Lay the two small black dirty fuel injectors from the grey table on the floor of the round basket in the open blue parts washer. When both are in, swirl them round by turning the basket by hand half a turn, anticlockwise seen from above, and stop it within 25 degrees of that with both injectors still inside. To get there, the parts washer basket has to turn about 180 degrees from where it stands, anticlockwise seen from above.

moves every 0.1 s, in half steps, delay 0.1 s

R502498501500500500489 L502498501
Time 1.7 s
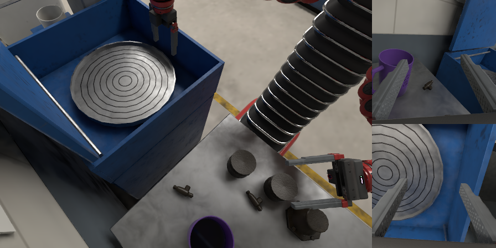C564 R487628390500600500571500430080e534566400 L562607269401510490488464593080e644614321

R496498486500496500500 L501484503
R484496465499490502500 L501460503
R469494436498480506500e479490438 L502434501
R458492412497472508500e477472407 L503418499
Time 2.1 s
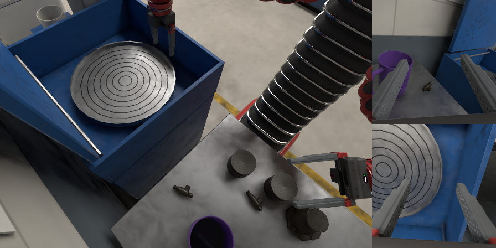C564 R484628385499600500575500434069e532566396 L562602269401510491488464593080e642612320

R457488392499462510500e481454388 L503410499
R460482376498454512500e486438385 L502410501
R468480371499446515500e493446398 L502406501
R480478368500440517500e501466411 L502406501
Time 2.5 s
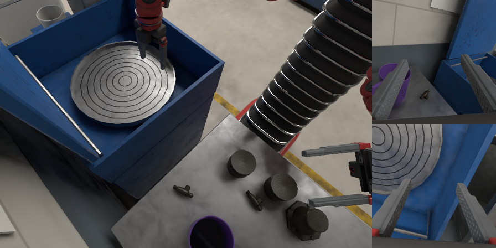C564 R477627364495600498589503455069e529557377 L562587269401510490487464592080e639605317

R490474368502434520500 L501406503
R503474368503430522500 L503408503
R515474370505426523500 L502406501
R528472370507422523500 L502406501
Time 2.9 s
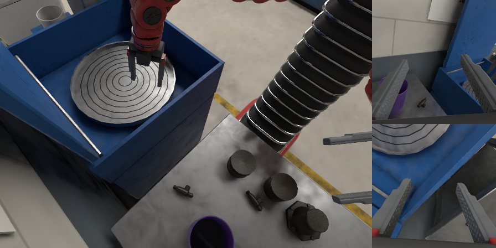C564 R476623341485599496599515495069e532556365 L562571269401510490487464592080e636595313

R539470374509420524500 L501408503e484444465
R548468377510420527500 L502408501e487444464
R559470383514420528500 L502406501e487440464
R564468387517420529500 L504408501e486436466
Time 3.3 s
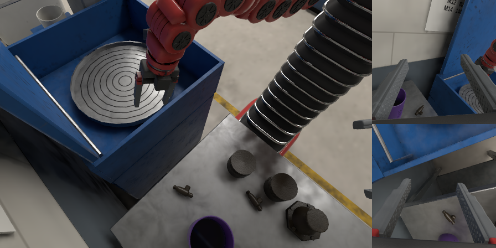C564 R485617317471595491583529548069e541561354 L561553269401510491488464592080e633585307

R566464387519420530500 L503406503e488434468
R569466392521420531500 L503406503e490434467
R571464391525422532500 L502412501
R572466394527424532500 L502420501
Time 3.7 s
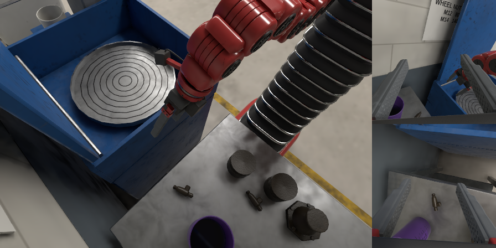C564 R497611297459590487545532584069e555563343 L562538268401510491488464592080e631573302

R570466393529426533500 L503442503
R566466394529430533500 L503466503
R556468399527438532500
R540470408524448529500
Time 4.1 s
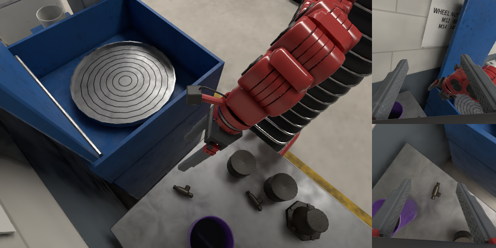C564 R507606279448584484501520598069e568561332 L562532268401510491488464592080e630567299

R526478435518464521500 L499498504
hold
R503490491
hold
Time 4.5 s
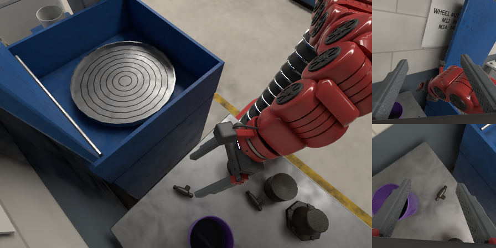C564 R510604272444581482488513598069e573556327 L562532268401510491488464592080e630567300

hold
hold
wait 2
R500496506 L502496505
R499494508
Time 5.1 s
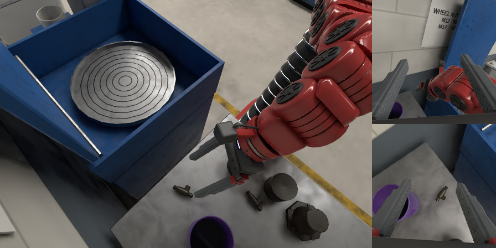C564 R510604272444581482488514598069e573556327 L562532268401510491488464592080e630567300

hold
R499496504 L501496504
hold
hold
R501498503 L501500504
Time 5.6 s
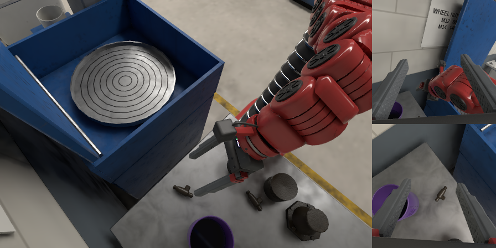C564 R509604272444581482489514598069e573557327 L562532269401510491488464592080e630567300

R501506503e497502497 L501508504e501512498
R501518503e497514497 L501520504e501524496
R499532504e497528497 L501532503e501538498
R499546502e497540497 L499544502e499548497
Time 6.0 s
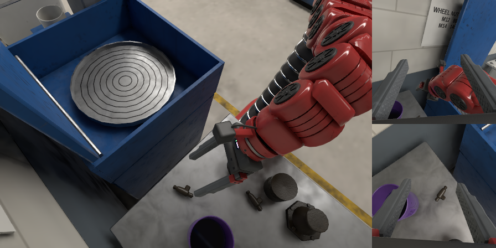C564 R509608273444581482489514598069e573559327 L562536269401510491488464592080e630571300

R499556502e497550497 L499554502e500558500
R501560503e496552499 L501560503e500562500
R501552504e498546499 L501552504e499556502
R501544504e499540497 L501544504e500548500
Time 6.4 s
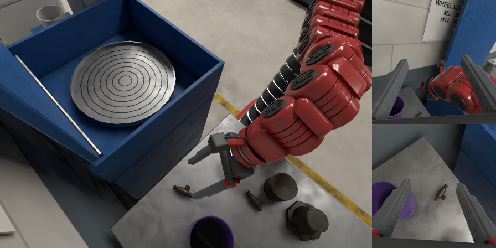C564 R509617272444581482489514598069e573569327 L562546269401510491488464592080e630581300

R501542503e499540497 L501542504e498548499
R501548503e497544497 L501546504e499552497
R501550503e496546499 L501550503e501554498
R499548504e496544499 L499548502e501552498
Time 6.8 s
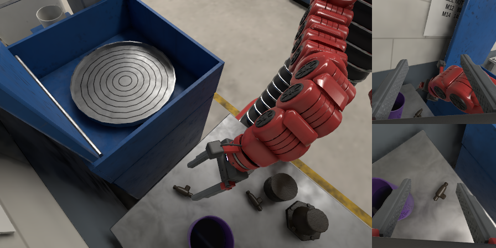C564 R509626272444581482489514598069e573578327 L562554269401510491488464592080e630589300

R499544504e496542499 L501546503e501550498
R501546503e497544497 L501546504e499552497
R501548503e499546497 L501548504e499554497
R501552503e499548497 L501552504e499556497
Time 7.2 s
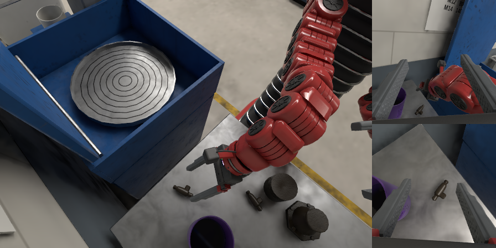C564 R509636273444581482489514598069e573587327 L562564269401510491488464592080e630598300

R501552503e499546497 L501552503e500554500
R501546503e496542499 L501546503e500550500
R501542503e496540499 L501542503e499546497
R499542504e496540499 L501542504e499546496
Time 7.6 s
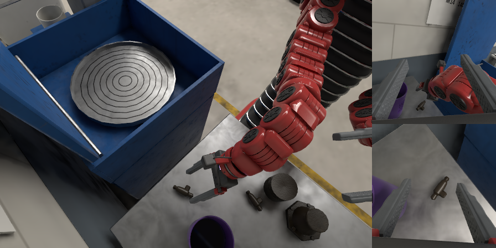C564 R509643273444581482489514598069e573595327 L562572269401510491488464592080e630607300

R499542502e499540497 L499542502e499546496
R501544503e499542497 L499544502e499550497
R501542503e499540497 L501542503e499548496
R501534503e497536497 L501534504e499542496
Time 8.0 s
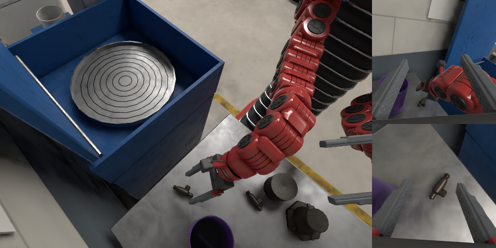C564 R509651273445581482489514598069e573603327 L562580269401510491488464592080e630615300

R499522502e497524497 L501522504e500526494
Re499508497
hold
hold
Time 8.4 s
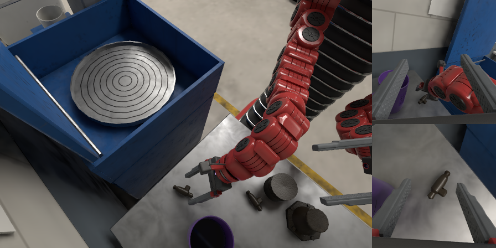C564 R509654272444581482489514598069e573607327 L562583269401510491488464592080e630618299

hold
hold
R496518507500504500496
R490536509501508498500
R488554511501510498500
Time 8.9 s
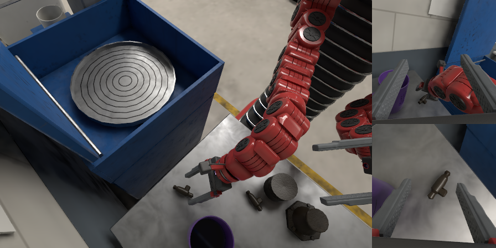C564 R509656273444581483490514598069e573607327 L562583269401510491488464592080e630618300

R490556509501510498500
R496556507
R500548506
R502536505
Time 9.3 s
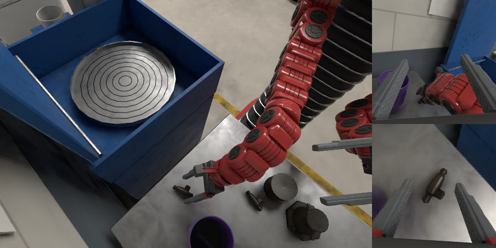C564 R507666274444582487495513599065e572607326 L562583269401510491488464592080e630618300

R502524505
R501514504
R501506504
hold
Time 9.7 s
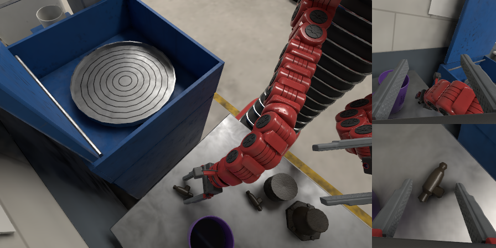C564 R507671274444582486495513599065e572609326 L562583269401510491488464592080e630618300

R503498503500500500460
R501498503500500500460
R501498504500500500460
R501494504500500500460
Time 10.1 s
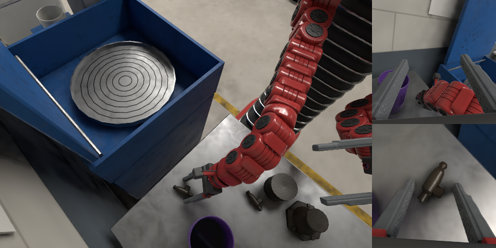C564 R507671274444582486495513599045e572607325 L562583269401510491488464592080e630618300

R502496507500500500490
R502496505500500500490
R504498508500500500490
R502496505500500500490
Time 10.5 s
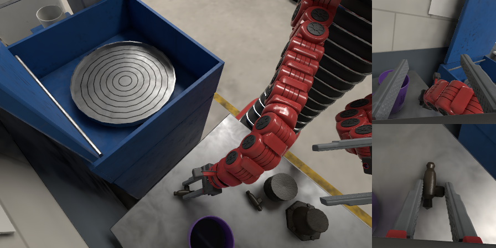C564 R507671273444582486495513599032e572606325 L562583269401510491488464592080e630618300

hold
R502496505
hold
hold
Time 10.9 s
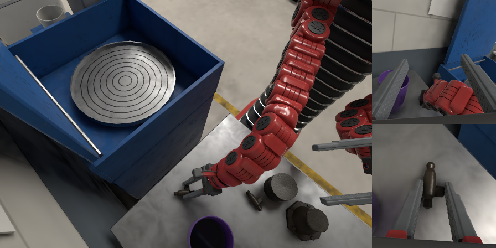C564 R507671274444582487495513599032e572605325 L562583269401510491488464592080e630618300

hold
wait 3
R504496508e502522507
Re502526507
Re502518507
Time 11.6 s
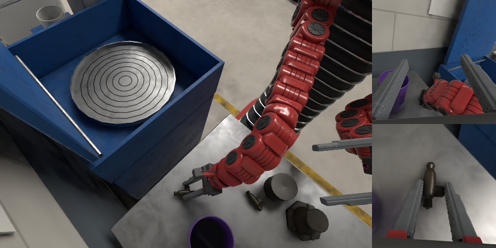C564 R508671274445582487495513599032e572609326 L562583269401510491488464592080e630618299

hold
hold
R502498505
R502496505e498492499 Le503500499
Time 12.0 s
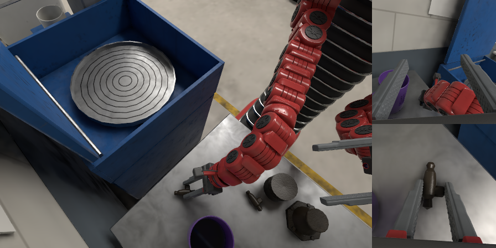C564 R507671274444582486495513599032e572610326 L562583269401510491488464592080e630618299

R502486505e499482497 L501488503e500492500
R501470504e498466499 L501470503e499474497
R501452504e498454499 L501452503e499458496
R501446504e498448499 L501446503e500452494
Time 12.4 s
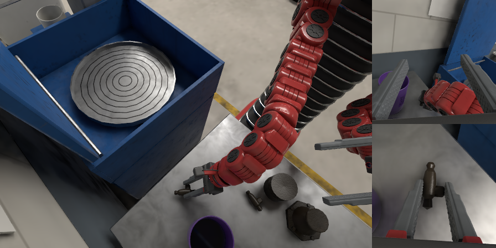C564 R507667274444582486495513599032e572607326 L562579269401510491488464592080e630614299

R501452504e498450499 L501454504e499458496
R501460504e496454499 L499460504e499464497
R501464504e496454499 L499464504e500468500
R501474504e496456499 L499474502e499476502
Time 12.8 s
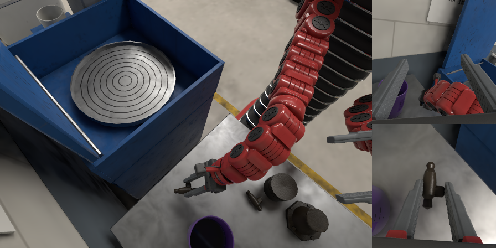C564 R507660274444582487495513599032e572600326 L562571269401510491488464592080e630607299

Re498468499
hold
hold
hold
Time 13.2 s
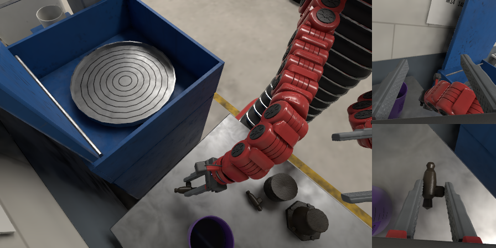C564 R508658274444582487495513599032e572597326 L562570269401510491488464593080e630605299

hold
R492476516499504502500
R482458534499510502500
R463444564501520504500
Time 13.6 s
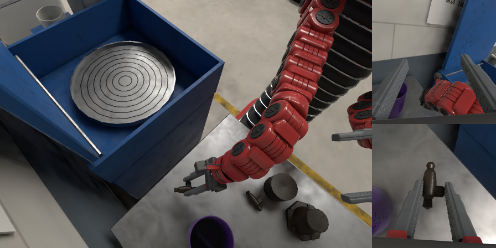C564 R507656276444582487497513599032e572599327 L562570269401510491488464592080e630605299

R447444587502528507500
R435452609502532507500
R429460620504532506500
R426464625502530505500
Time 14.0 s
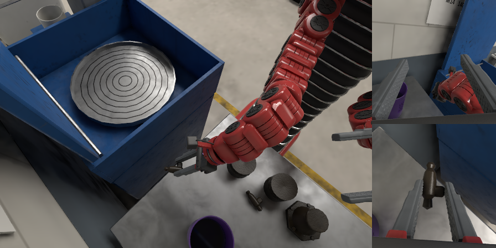C564 R497647292440580497513513598032e568602333 L562570269401510491488464592080e630605299

R427470627502530505500
R430480630502528505500
R430482630502528505500
R434486630502526505500
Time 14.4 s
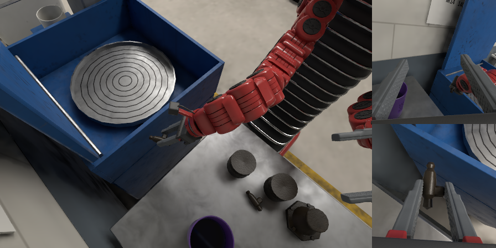C564 R484643314438578508528513595032e560606342 L562570269401510491488464593080e630605299

R435490634503528503500
R438494631503526503500
R438498633503526503500
R443502630501524503500
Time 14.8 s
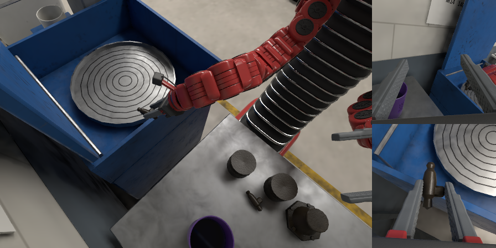C564 R472643339439576520544512589032e552608352 L562570269401510491488464593080e630605299

R446506634501524503500
R450512633501522503500
R452516634501522503500
R456522635501522503500
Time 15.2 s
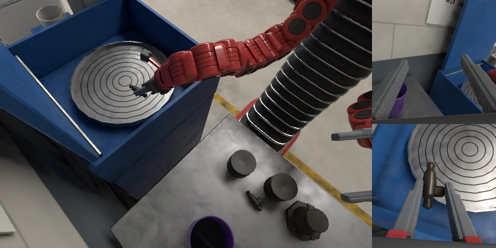C564 R464645360441576528554512583032e544611364 L562570269401510491488464593080e630605299

R460526634501522503500
R465530634501522504500
R470536631499522504500
R477544629499522502500
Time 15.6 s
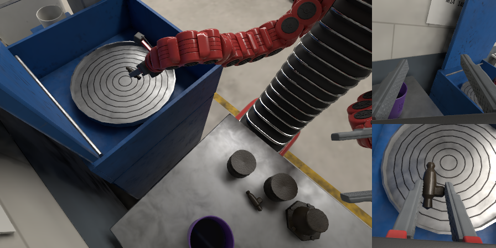C564 R457651383444574536565513575032e538615378 L562570269401510491488464593080e630605299

R483552630500520500500
R491560626499520502500
R497564620499518502500
R504564605499516502500
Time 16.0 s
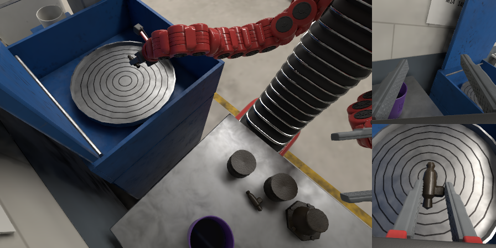C564 R454661405449574543574513566032e535621391 L562570269401510491488464593080e630605299

R510558588499512502500
R510538556
hold
R502500505500500500500 L504498501
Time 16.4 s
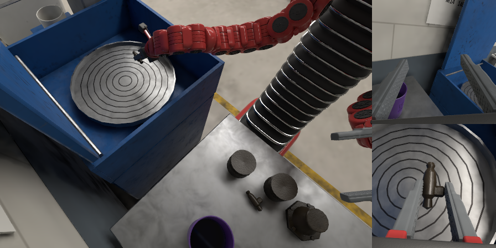C564 R455669416450574545577514562032e536627399 L562570269401510491488464593080e630605299

hold
R503496499
hold
hold
R503498499
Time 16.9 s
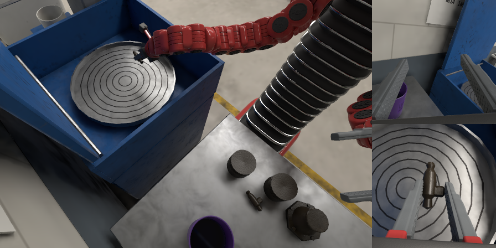C564 R455669416451574545577513562032e536627399 L562570269401510491488464593080e630605299

R501498496
hold
hold
hold
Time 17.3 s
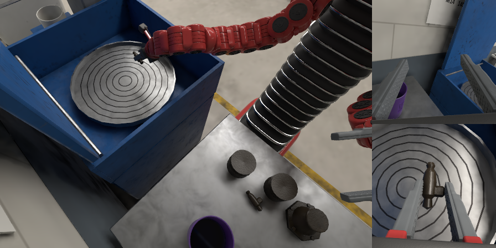C564 R455669416451574545577513562032e536627399 L562570269401510491488464593080e630605299

R495514515498500499500
R488534530495500496500
R483556543494500494500
R482566547490498492500
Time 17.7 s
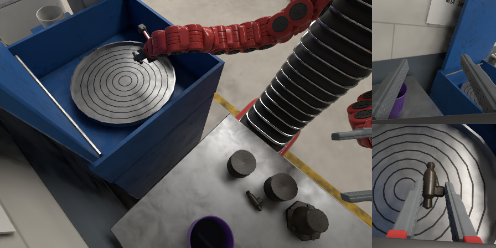C564 R453675420453576544578513562032e534627400 L562570269401510491488464593080e630605299

R480572546490498492500
R481576542489498494500
R489576532491498495500
R494566523492498497500
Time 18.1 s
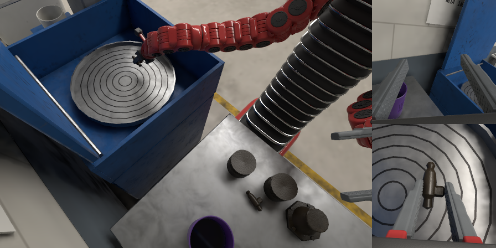C564 R449688427456581539578513562032e529626402 L562570269401510491488464593080e630605299

R500558513
R500548506
R499534502
R502524501500500500520
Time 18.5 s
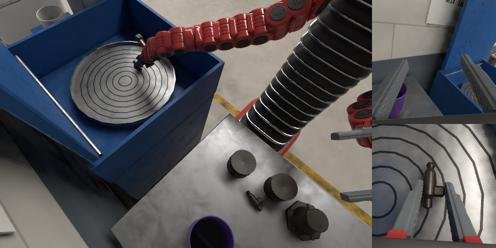C564 R449699428456582538577513562032e526625402 L562570269401510491488464593080e630605299

R503512499
hold
hold
hold
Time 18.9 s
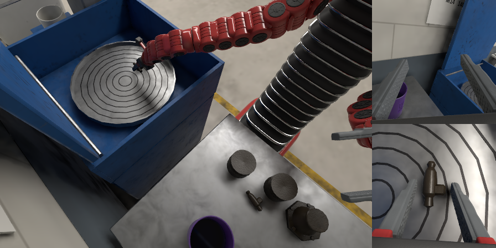C564 R449700428456581538577513562051e525625401 L562570269401510491488464593080e630605299

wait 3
R507472504
R511440504499502497500
R517402493496510499500e516456484
R527382482496522499500
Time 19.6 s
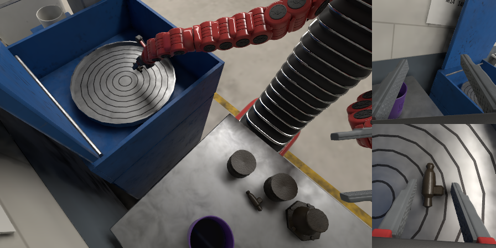C564 R449694429457582537578513561052e528622401 L561570269401510491488464593080e630605299

R543376466497536497500
R557384456498550495500
R568394443497558497500 L502498501
R577404435497564497500
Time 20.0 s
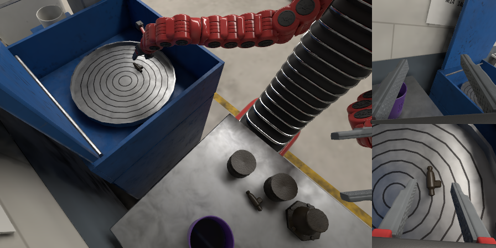C564 R456674423466583543589514543052e530613393 L562570269401510491488464593080e630605300

R585412425497566497500e495420403
R593424420496568494500e496394393
R597436413496568494500e497378391
R601444403496566494500e497376398 L504498501
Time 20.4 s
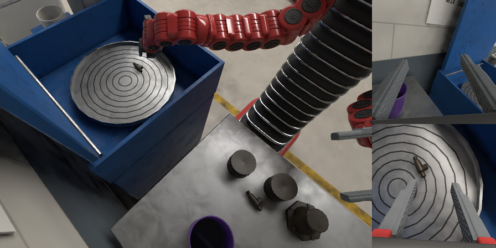C564 R470660410484585550599514507052e530598377 L562570269401510491488464593080e630605300

R603450398496564494500e499384417
R601454395498562495500e495392435
R601458397497564497500e493416451
R600464395497562497505e495432458
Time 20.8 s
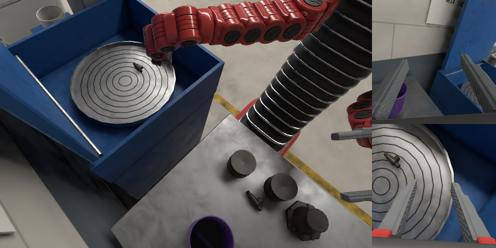C564 R487652392505586550594512470052e532580364 L562570269401510491488464592080e630605300

R600470395495562496500e496444469
R600474393495562496500e494450475
R600480393495562496500e500466477
R596480391497562497500e502482475
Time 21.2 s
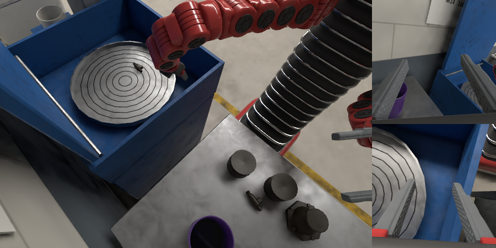C564 R504648373522587543578511438057e532569359 L562570269401510491488464593080e630605300

R597486389495562496500e508496475
R595490389496562494500e512506477
R592494386495560496500e512502477
R590496385497560497500e512498477
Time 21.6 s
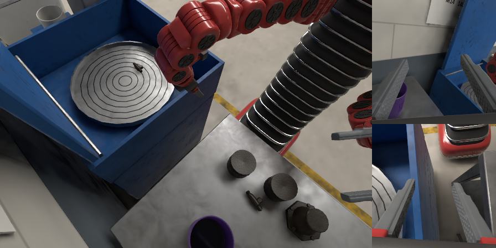C564 R520646353536588531551509414057e535567354 L562570269401510491488464593080e630605300

R590500385497560497500
R587500382495560496500
R586502379495560496500
R584504379495560496500e541510472
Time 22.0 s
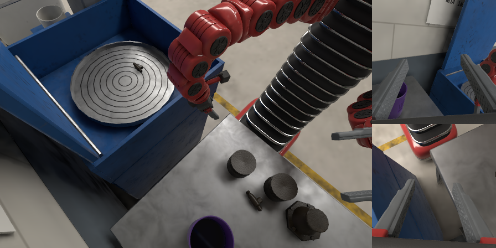C564 R534647333546588515518507402057e540565350 L562570269401510491488464593080e630605300

R581506375495560496500e546510471
R577508374494562498500e558526467
R575510373494562498500e569540465
R569512372494562498500e578554463
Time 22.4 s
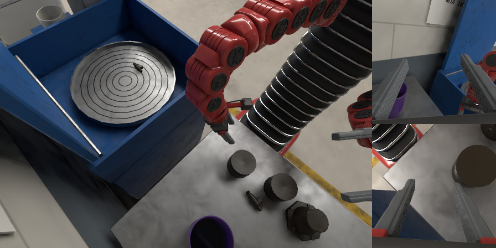C564 R550648308549587493478505402057e549568344 L562570269401510491488464593080e630605300

R565516372494562498500e582564465
R557518371496562499500e577564465
R549518369494562500500e571550465
R544520371494562498500e558548465 L499498502
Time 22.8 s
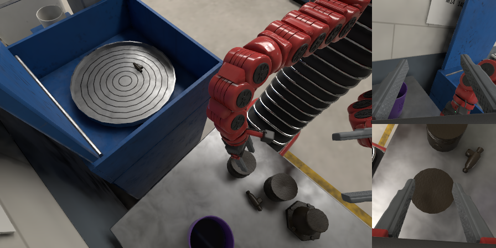C564 R559651289545586477449504414057e562579338 L562570269401510491488464593080e630606300

R530514381494558498500e545528467 Le499498496
R519516403494548498500
R507508435494532500500
hold
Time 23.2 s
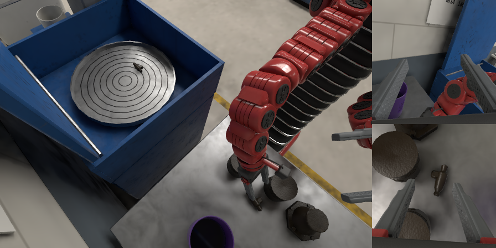C564 R564655269537585462425503434057e568582332 L562570269401510491488464592080e630605299

hold
R502496501
L501498504
hold
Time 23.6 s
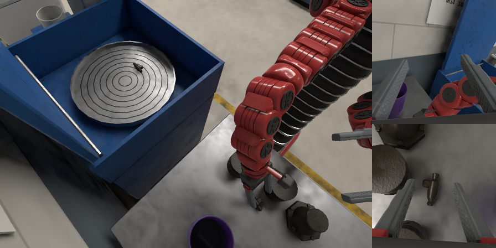C564 R564655266535584460422502437057e569581332 L562570269401510491488464592080e630605299

hold
R499496504
R497496503
hold
hold
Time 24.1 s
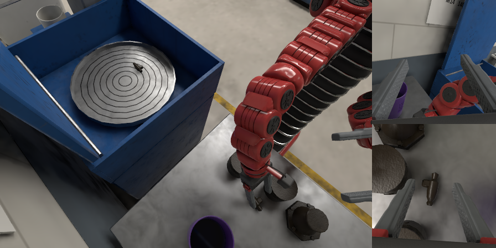C564 R564655266535584459422502437057e569582332 L562570269401510491488464592080e630605299

hold
hold
R510516501499504502500
R518534498499508502500
R520552496501510503500
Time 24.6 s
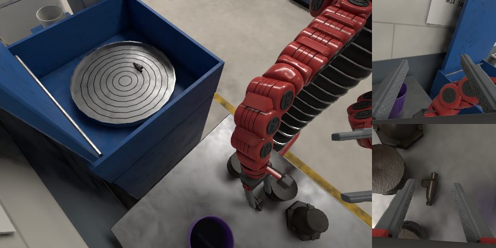C564 R565658266534585459421502439057e570582332 L562570269401510491488464592080e630605299

R516558497501510503500
R511558499
R506550502
R501538503
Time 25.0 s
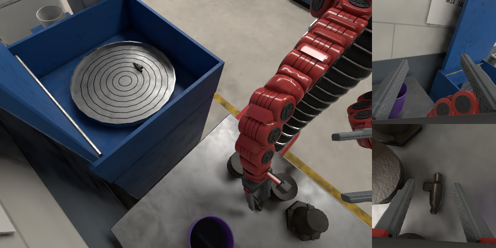C564 R567668265531585458418501442057e572587331 L562570269401510491488464592080e630605299

R501528503
R503514503
R501504503
hold
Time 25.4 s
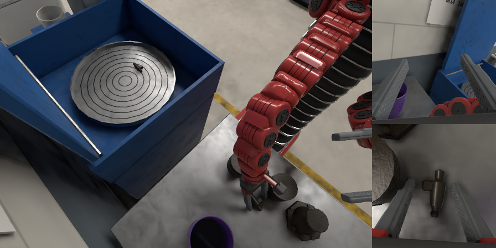C564 R567672265531585458418501442057e572590331 L562570269401510491488464592080e630605299

R501496503500500500460
R501496503500502500460
R499496502500502500460
R499498502498500499460
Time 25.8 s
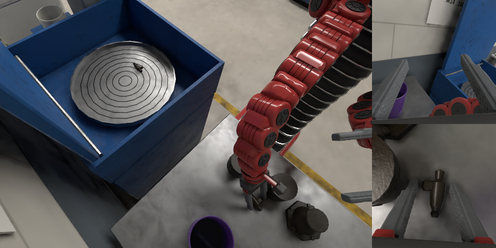C564 R567672265531585458418501443034e572590331 L562570269401510491488464592080e630605299

R499498504500500500466
R501498504
R501498504500500500500
hold
hold
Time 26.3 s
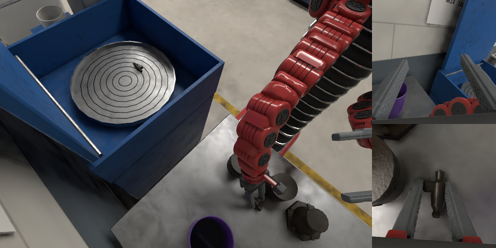C564 R567672265531585458418501443032e572590331 L562570269401510491488464592080e630606299

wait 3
R499472504e501494503
R494444506500502500500e504472506
R483410511502508501500e518466515 Le500500500
R468392519505516504500e521460518
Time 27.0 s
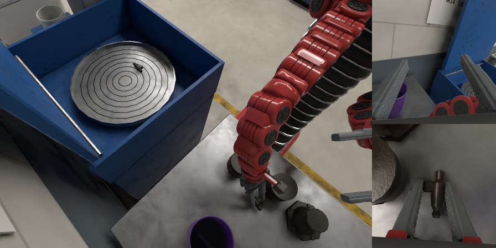C564 R566667266531585457418501443032e573586332 L562570269401510491488464592080e630605300

R449386531509526505500
R433388542511534506500
R420396553511538504500
R410404558511538506500
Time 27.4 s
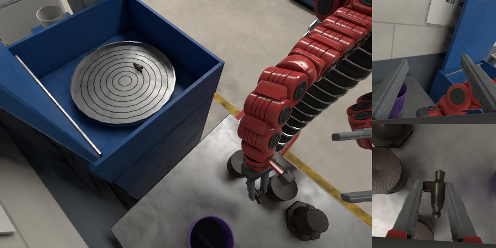C564 R557647271521588457410501457032e577577337 L562570269401510491488464592080e630606299

R401418566511538504500
R397428573511540504500
R389438576509540503500
R390448581508540501500
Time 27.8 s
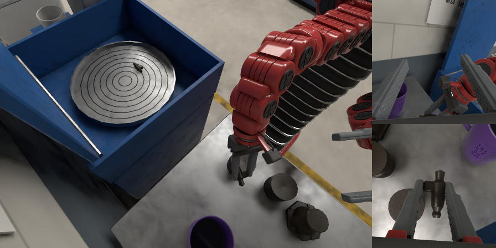C564 R538632283508591459402500482032e572572342 L562570269401510491488464592080e630606299

R389456583506540500500
R388462586504540501500
R389470589502540501500
R391476590502540501500
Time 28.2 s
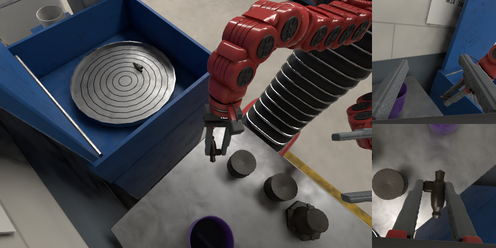C564 R521626296499592461400500503032e563568349 L562570269401510491488464592080e630606299

R390484591500538500500
R392492594497538501500
R393500597496538501500
R396508600495538502500
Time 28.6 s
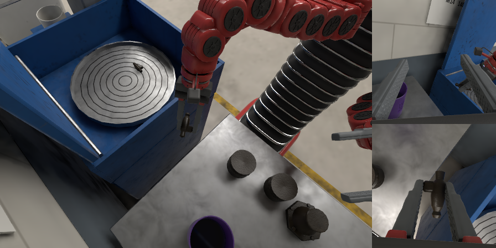C564 R502624311490592461404501527032e553567357 L562570269401510491488464592080e630606299

R400514601494538504500
R402520602494538506500
R412524597492534506500
R421530594492532506500
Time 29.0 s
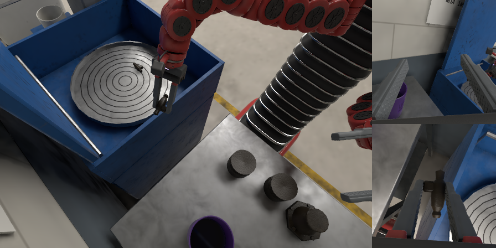C564 R482628330479590462413501550032e545569367 L562570269401510491488464593080e630606299

R425538595492530506500e442636603
R428548600491530508500e444640620
R433568608491530508500e451632631
R439588617489532507500e463624633
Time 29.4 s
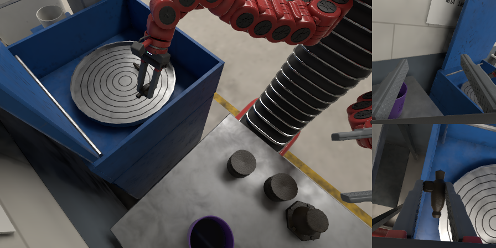C564 R470632344470588463422500563032e537588383 L562570269401510491488464593080e630605300

R447586611489530507500e474608626
R456582603489528507500e481598618
R468580593492524506500e488594608
R478578581492518506500e496584592
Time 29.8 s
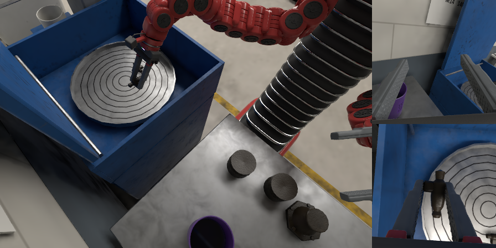C564 R461648363460585465435500576032e533605405 L562570269401510491488464593080e630605300

R489556557494512504500e499564563
R496528530
hold
hold
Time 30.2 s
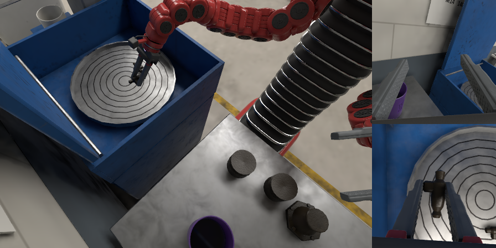C564 R458657373456583466441501580032e533614413 L562570269401510491488464593080e630605300

hold
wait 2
R504496501
R504496499
R504496499
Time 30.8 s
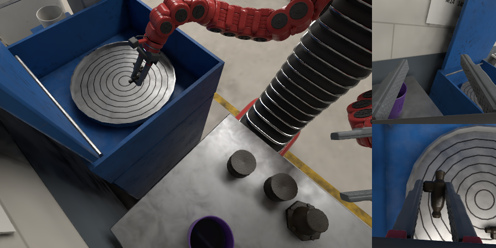C564 R458657373456583466441501580032e534614413 L562570269401510491488464593080e630605300

hold
hold
R502500501500502500500
R494518506
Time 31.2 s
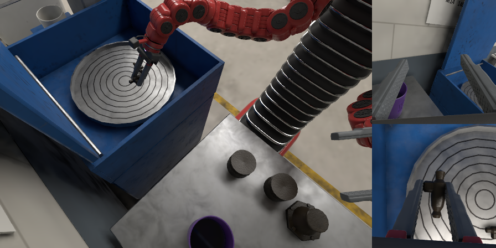C564 R458657372456583466441501581032e534614413 L562570269401510491488464593080e630605300

R485540514501504498500
R476562521501508498500
R474576525503510499500
R476588528504512499500
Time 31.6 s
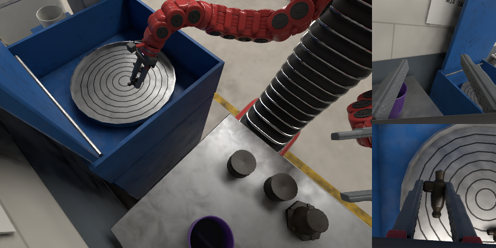C564 R454666375456584467443502582032e532617410 L562570269401510491488464593080e630605300

R476598526504512499500
R481600523503512497500
R485594518503510499500
R491584514
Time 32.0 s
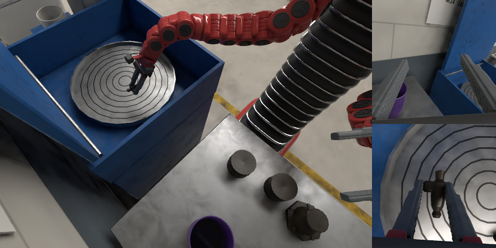C564 R450683379455585471449502586032e530621405 L562570269401510491488464593080e630605300

R499576510
R497560508
R501550503502502501500
R501534504
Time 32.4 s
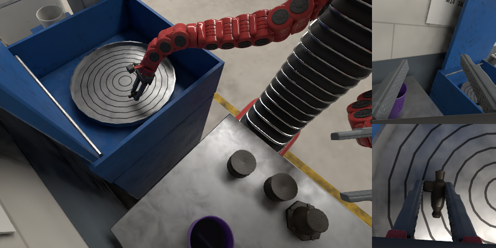C564 R449696380455585472450502587032e528624403 L562570269401510491488464593080e630605300

R506528502502500501520
hold
R504506501500500500500
hold
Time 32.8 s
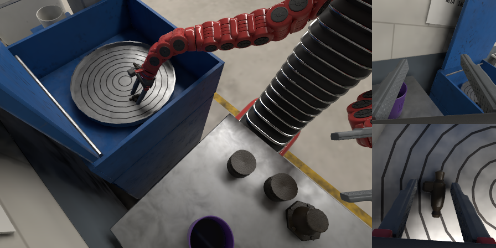C564 R449699380455585473450501587052e528625402 L562570269401510491488464593080e630605300

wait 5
R504498501
hold
hold
hold
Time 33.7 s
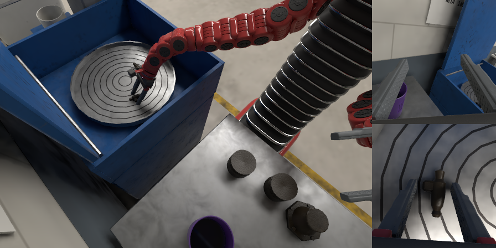C564 R449700380455585473450501587052e528625402 L562570269401510491488464593080e630605300

R505474498501500498500e503492499
R514454490504498495500
R528440474509498486500
R548442457514496477500e492420430
R567454434514496473500e498412408
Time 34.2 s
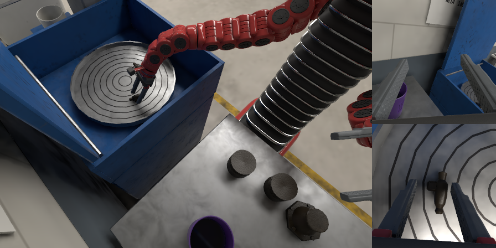C564 R452693377459588475449501586052e528620398 L562570269401510491488464593080e630605300

R582472420514494473478
R580490415509494480500e515440408
R570512420505494487500e518460424
R542532438
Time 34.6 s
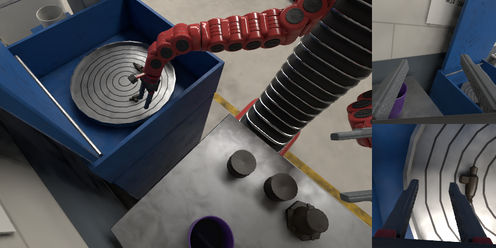C564 R464689364472594480447502585032e531609382 L562570269401510491488464593080e630605300

R516548461
R498550482
R492540491
R496522494
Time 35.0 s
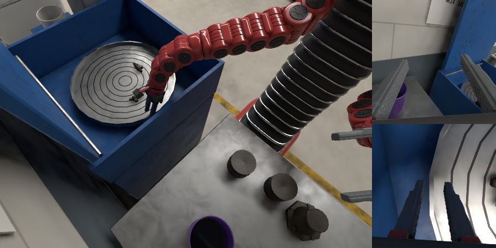C564 R467698357475595480446503584030e529613380 L562570269401510491488464593080e630605300

hold
hold
R502496501499500502470
hold
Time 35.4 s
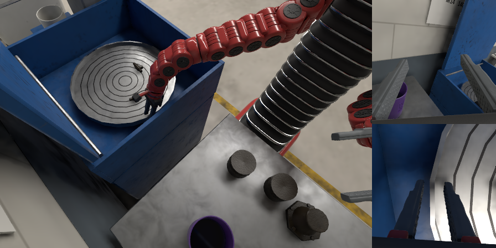C564 R466700357474595480446503584030e529614380 L562570269401510491488464592080e630605300

hold
hold
hold
hold
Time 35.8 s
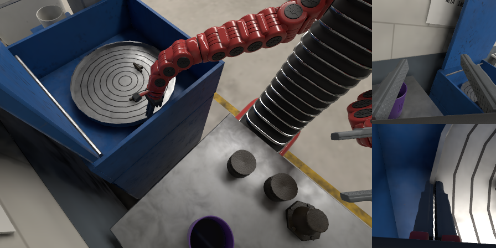C564 R466700357473594481447502585002e529613379 L562570269401510491488464593080e630605300

hold
hold
R516496516497486497500e494484513
R535496529497474497500e495462515
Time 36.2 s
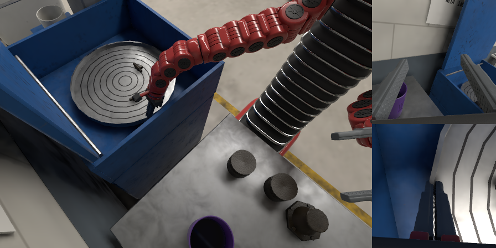C564 R467700357473595482447501585001e530613379 L562570269401510491488464593080e630605300

R559496550499460497500e504446527
R575496570501450496500e506448544
R583498592501440496500e492444578
R583498604500434494500e474444607 L503494503
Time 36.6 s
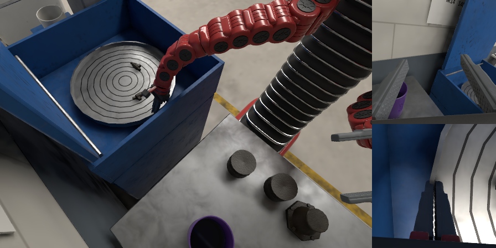C564 R477700365477594476431501572001e531601385 L562570269401510491488464592080e630605300

R576498617500432494500e460450630
R570498628500430494500e470470631 L499500502
R556498631500430494500e477490617
R547498634501430496500e476498608
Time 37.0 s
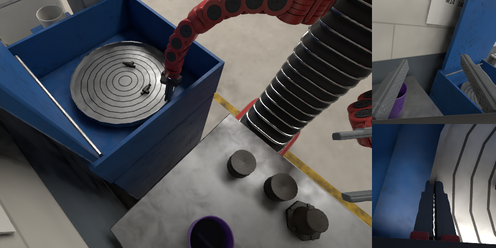C564 R490700384488594469408502540002e527594408 L562570269401510491488464593080e630605300

R532498627501436496500e471506590 L504496499
R520498615501444498500
R513498593501454496500
R507498566501464496528 L504498499
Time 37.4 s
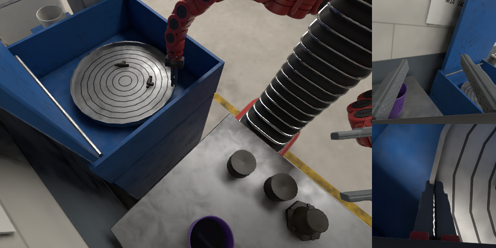C564 R494700405500594467400502505001e524595423 L561570269401510491488464593080e630605300

R507498536501478496500
hold
R507498504
R502498505
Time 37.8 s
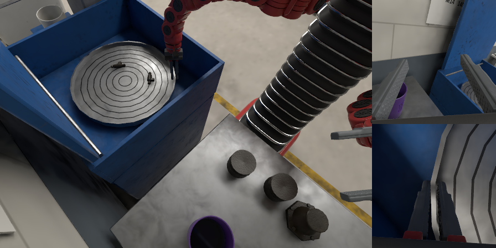C564 R495699411505594467400503493024e523597424 L562570269401510491488464593080e630605300

hold
R501496498500502500500
R502490475500514500500
R504486446500528500500
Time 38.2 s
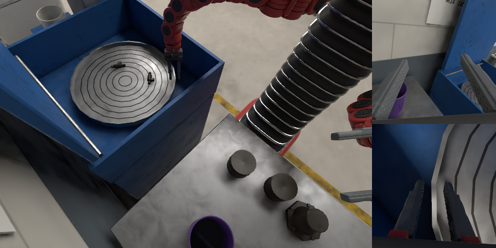C564 R495700411505594468400503494030e523596424 L562570269401510491488464593080e630605300

R499486415500542500500
R493490392500550500500
R479494383499554502500
R471498380500558500500
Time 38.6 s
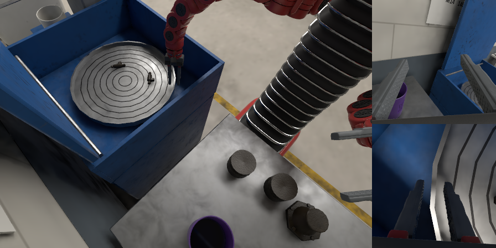C564 R494698397497595468402504519030e526593414 L562570269401510491488464593080e630605300

R460496383499558502500
R447494389499560502500
R436494396499560502500e505520387
R426494401499558502500
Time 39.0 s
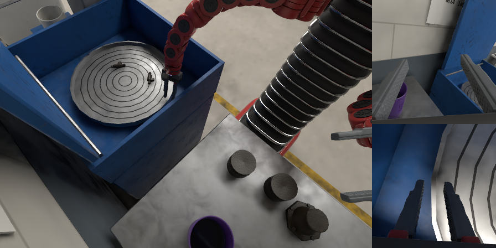C564 R486698377487595471414504551030e526593397 L562570269401510491488464593080e630605300

R421498410499556502500
R418500419501552504500
R429506436499544504500
R444508449499534504470
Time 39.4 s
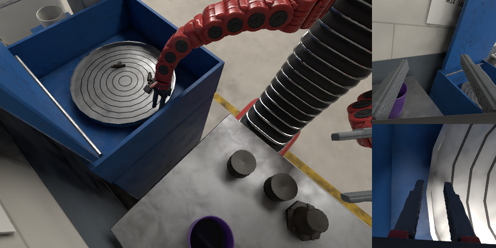C564 R472698362479595478436503577030e526603382 L562570269401510491488464593080e630605300

R469506468499520504500
R487502483499510504500
hold
R500496500
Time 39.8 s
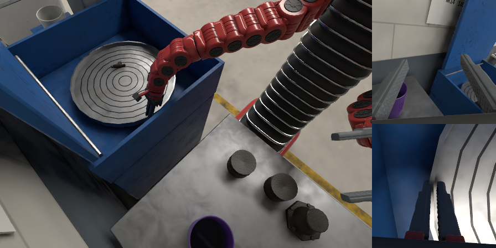C564 R467700357475595481446502584002e527609379 L562570269401510491488464593080e630605300

hold
R503496503496496501500
R517496512496488499500
R533496526496478499500e502478518
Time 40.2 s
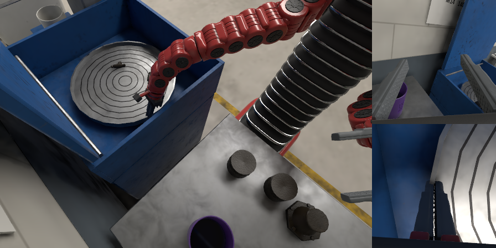C564 R467700357474595481446501584001e527608379 L562570269401510491488464593080e630605300

R555494549496464499500e508464532
R575496570499452497500e507456555
R583496590500444494500e490450583
R583496603500436494500e484460602
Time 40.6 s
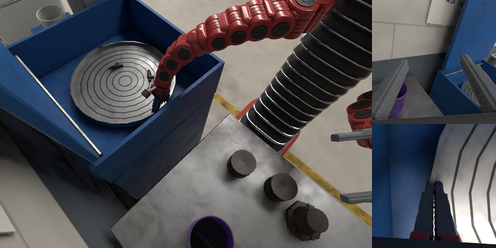C564 R477700365477594476430501571001e529599387 L562570269401510491488464592080e630605300

R578496618500434494500e480466620
R570496628500432494500e481480623 L501498503
R558496632500432494500e480492614
R546496636502434494500
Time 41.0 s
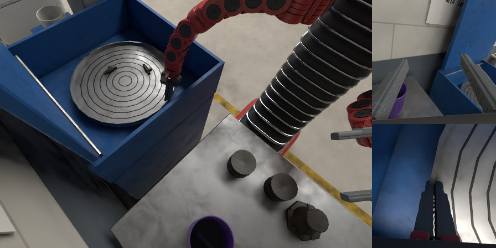C564 R489700384488594469408501539001e527594408 L561570269401510491488464593080e630605300

R532496627501438496500e473508586
R521496613501446496500e469510572 L506498500
R513496591501456496500
R508496570501466496529
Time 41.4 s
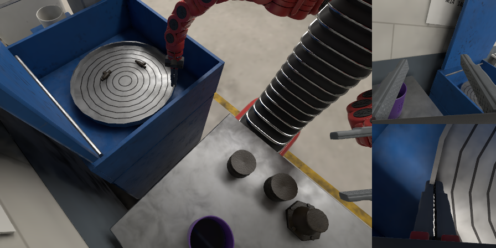C564 R494700405500594467400501505001e524595422 L561570269401510491488464593080e630605300

R507496541501480496500
L507498498
R506498508
R502498501501502498500
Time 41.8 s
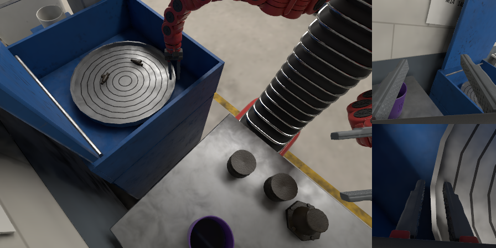C564 R495699411505594468400503493030e523596424 L562570269401510491488464593080e630605300

R503492478501514498500
R503486448500528500500
R499486415500540500500
R490490393500550500500
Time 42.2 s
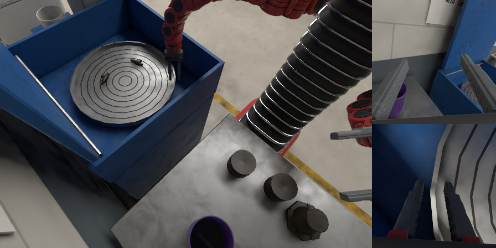C564 R495699406502595468400504503030e524593421 L561570269401510491488464593080e630605300

R481496383500554500500
R471496382499558502500
R457494384499558502500
R447494389499560502500e506512390
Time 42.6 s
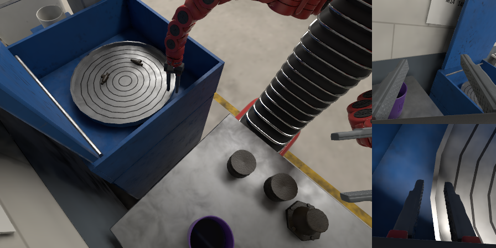C564 R491698386492595469406504535030e526592407 L562570269401510491488464593080e630605300

R436496396499560502500e511526381
R426494401499560502500
R422498408501556503500
R418500419501552504500e498556415
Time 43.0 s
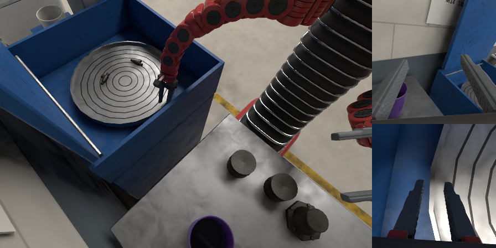C564 R479698369482595474425504566030e526598387 L562570269401510491488464592080e630605300

R427506435499544504500 L501496503
R442508453499534504470
R468506470497520503500
R487500483
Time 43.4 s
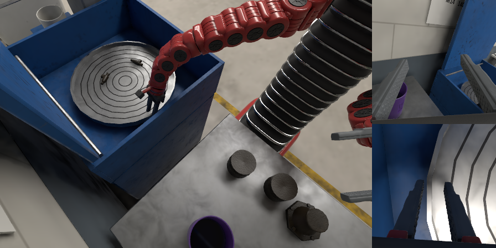C564 R467699358476595480443503582030e526609380 L562570269401510491488464593080e630605300

hold
L504498501
hold
hold
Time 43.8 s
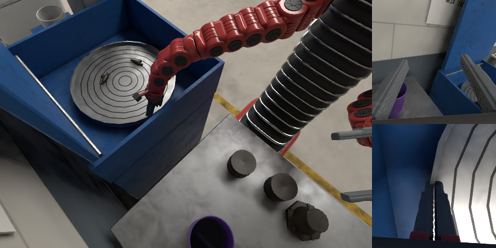C564 R467700357474595481445502583001e527609379 L562570269401510491488464593080e630605300

hold
R500496500496502499500
R503496503496500499500
R516496514496492499500
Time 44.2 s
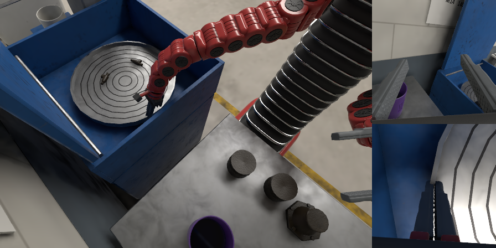C564 R467700357474595481445502583001e527609379 L562570269401510491488464593080e630605300

R535496527496482499500
R559496550498468499500
R577496571499456496500e505456553 L503496503
R587496593500446494500e497456583
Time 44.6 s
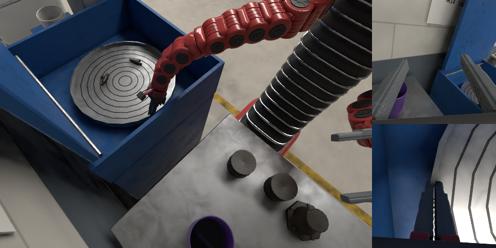C564 R474700363476594476432501573001e528601383 L562570269401510491488464592080e630605300

R586496606500440494500e490464604
R580496618500436494500e488472614
R572496628500434494500e484484619 L503496503
R558496634500436494500e480494614
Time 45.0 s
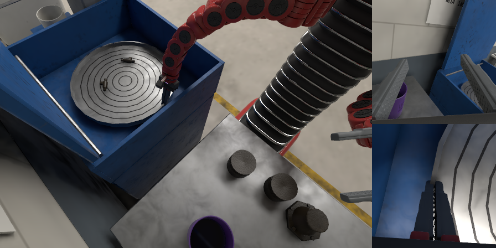C564 R487700378485594470412501547001e527594403 L562570269401510491488464593080e630605300

R546496636501438496500e480504601
R532496629501442496500e481512580
R522496615501450496500e479520562 L504498499
R511496591501460496500e475514548
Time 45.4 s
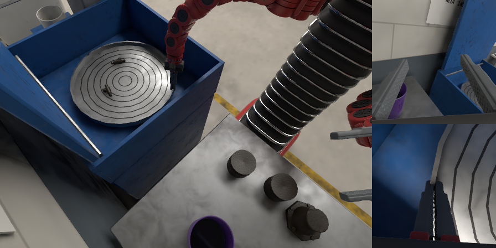C564 R494700400498594467401502510001e525595420 L561570269401510491488464593080e630605300

R508496568503470497528e474508540
R505496540e479504524
hold
R504498506
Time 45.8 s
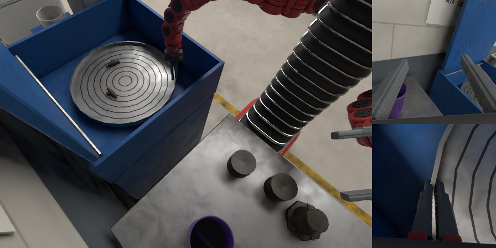C564 R495699411505594467400502493018e522595425 L562570269401510491488464593080e630605300

R504498501501500498500
hold
hold
hold
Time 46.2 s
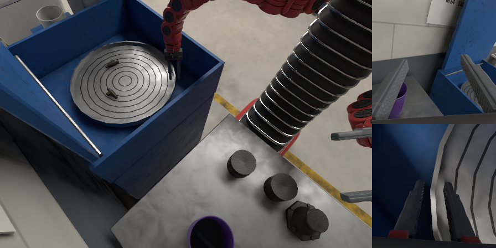C564 R495699412506594468400503493029e522596425 L562570269401510491488464593080e630605300

hold
R500474500
R494446498
R480418491499502502500
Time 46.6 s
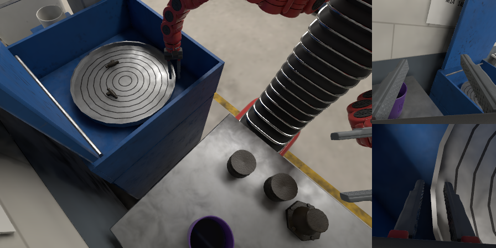C564 R494696412506595468400504493029e522593426 L561570269401510491488464593080e630605300

R465402484497508501500
R452398475493520502500
R439396469487534502500
R429398467484546503500
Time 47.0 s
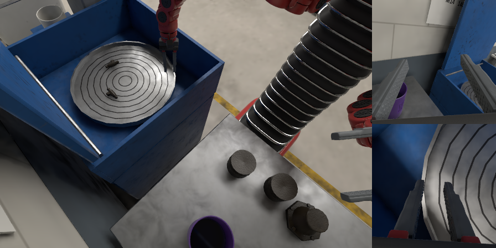C564 R485677407499593463400502506029e523582424 L562570269401510491488464593080e630605300

R421400466482552504500
R417402463482552504500
R415406465481552506540
R414406466481550506540
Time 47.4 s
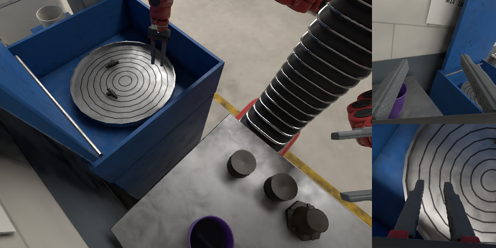C564 R472663402486589457406501533030e524576422 L562570269401510491488464593080e630605300

R424410470482548504540
R436418476486540504535
R454432480490530503500
R472454488494518504500
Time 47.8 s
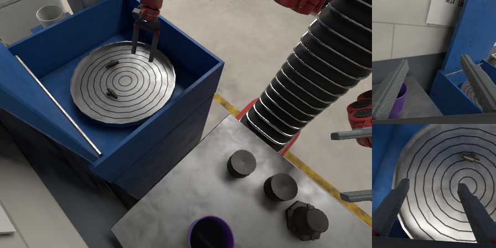C564 R460649397474585454417504555080e524572418 L562570269401510491488464593080e630605300

R487476495
hold
hold
hold
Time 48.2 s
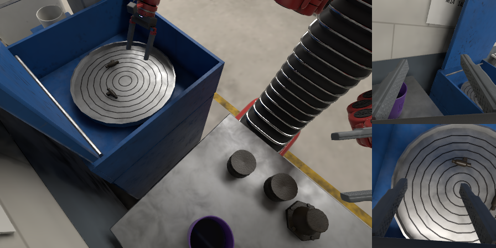C564 R458646397471584454419503558080e525572417 L562570269401510491488464593080e630605300

hold
hold
hold
hold
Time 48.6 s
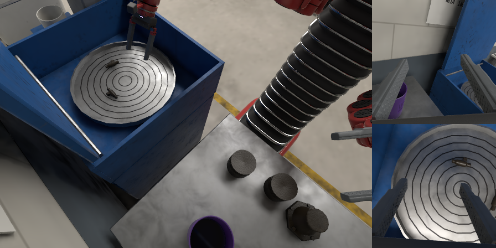C564 R458646397471584454419503558080e525572417 L562570269401510491488464593080e630605300

hold
hold
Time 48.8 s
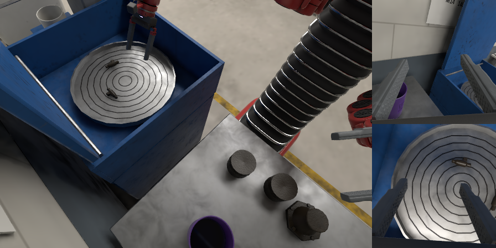C564 R458646397471584454419503558080e525572417 L562570269401510491488464593080e630605300

R503496499
done
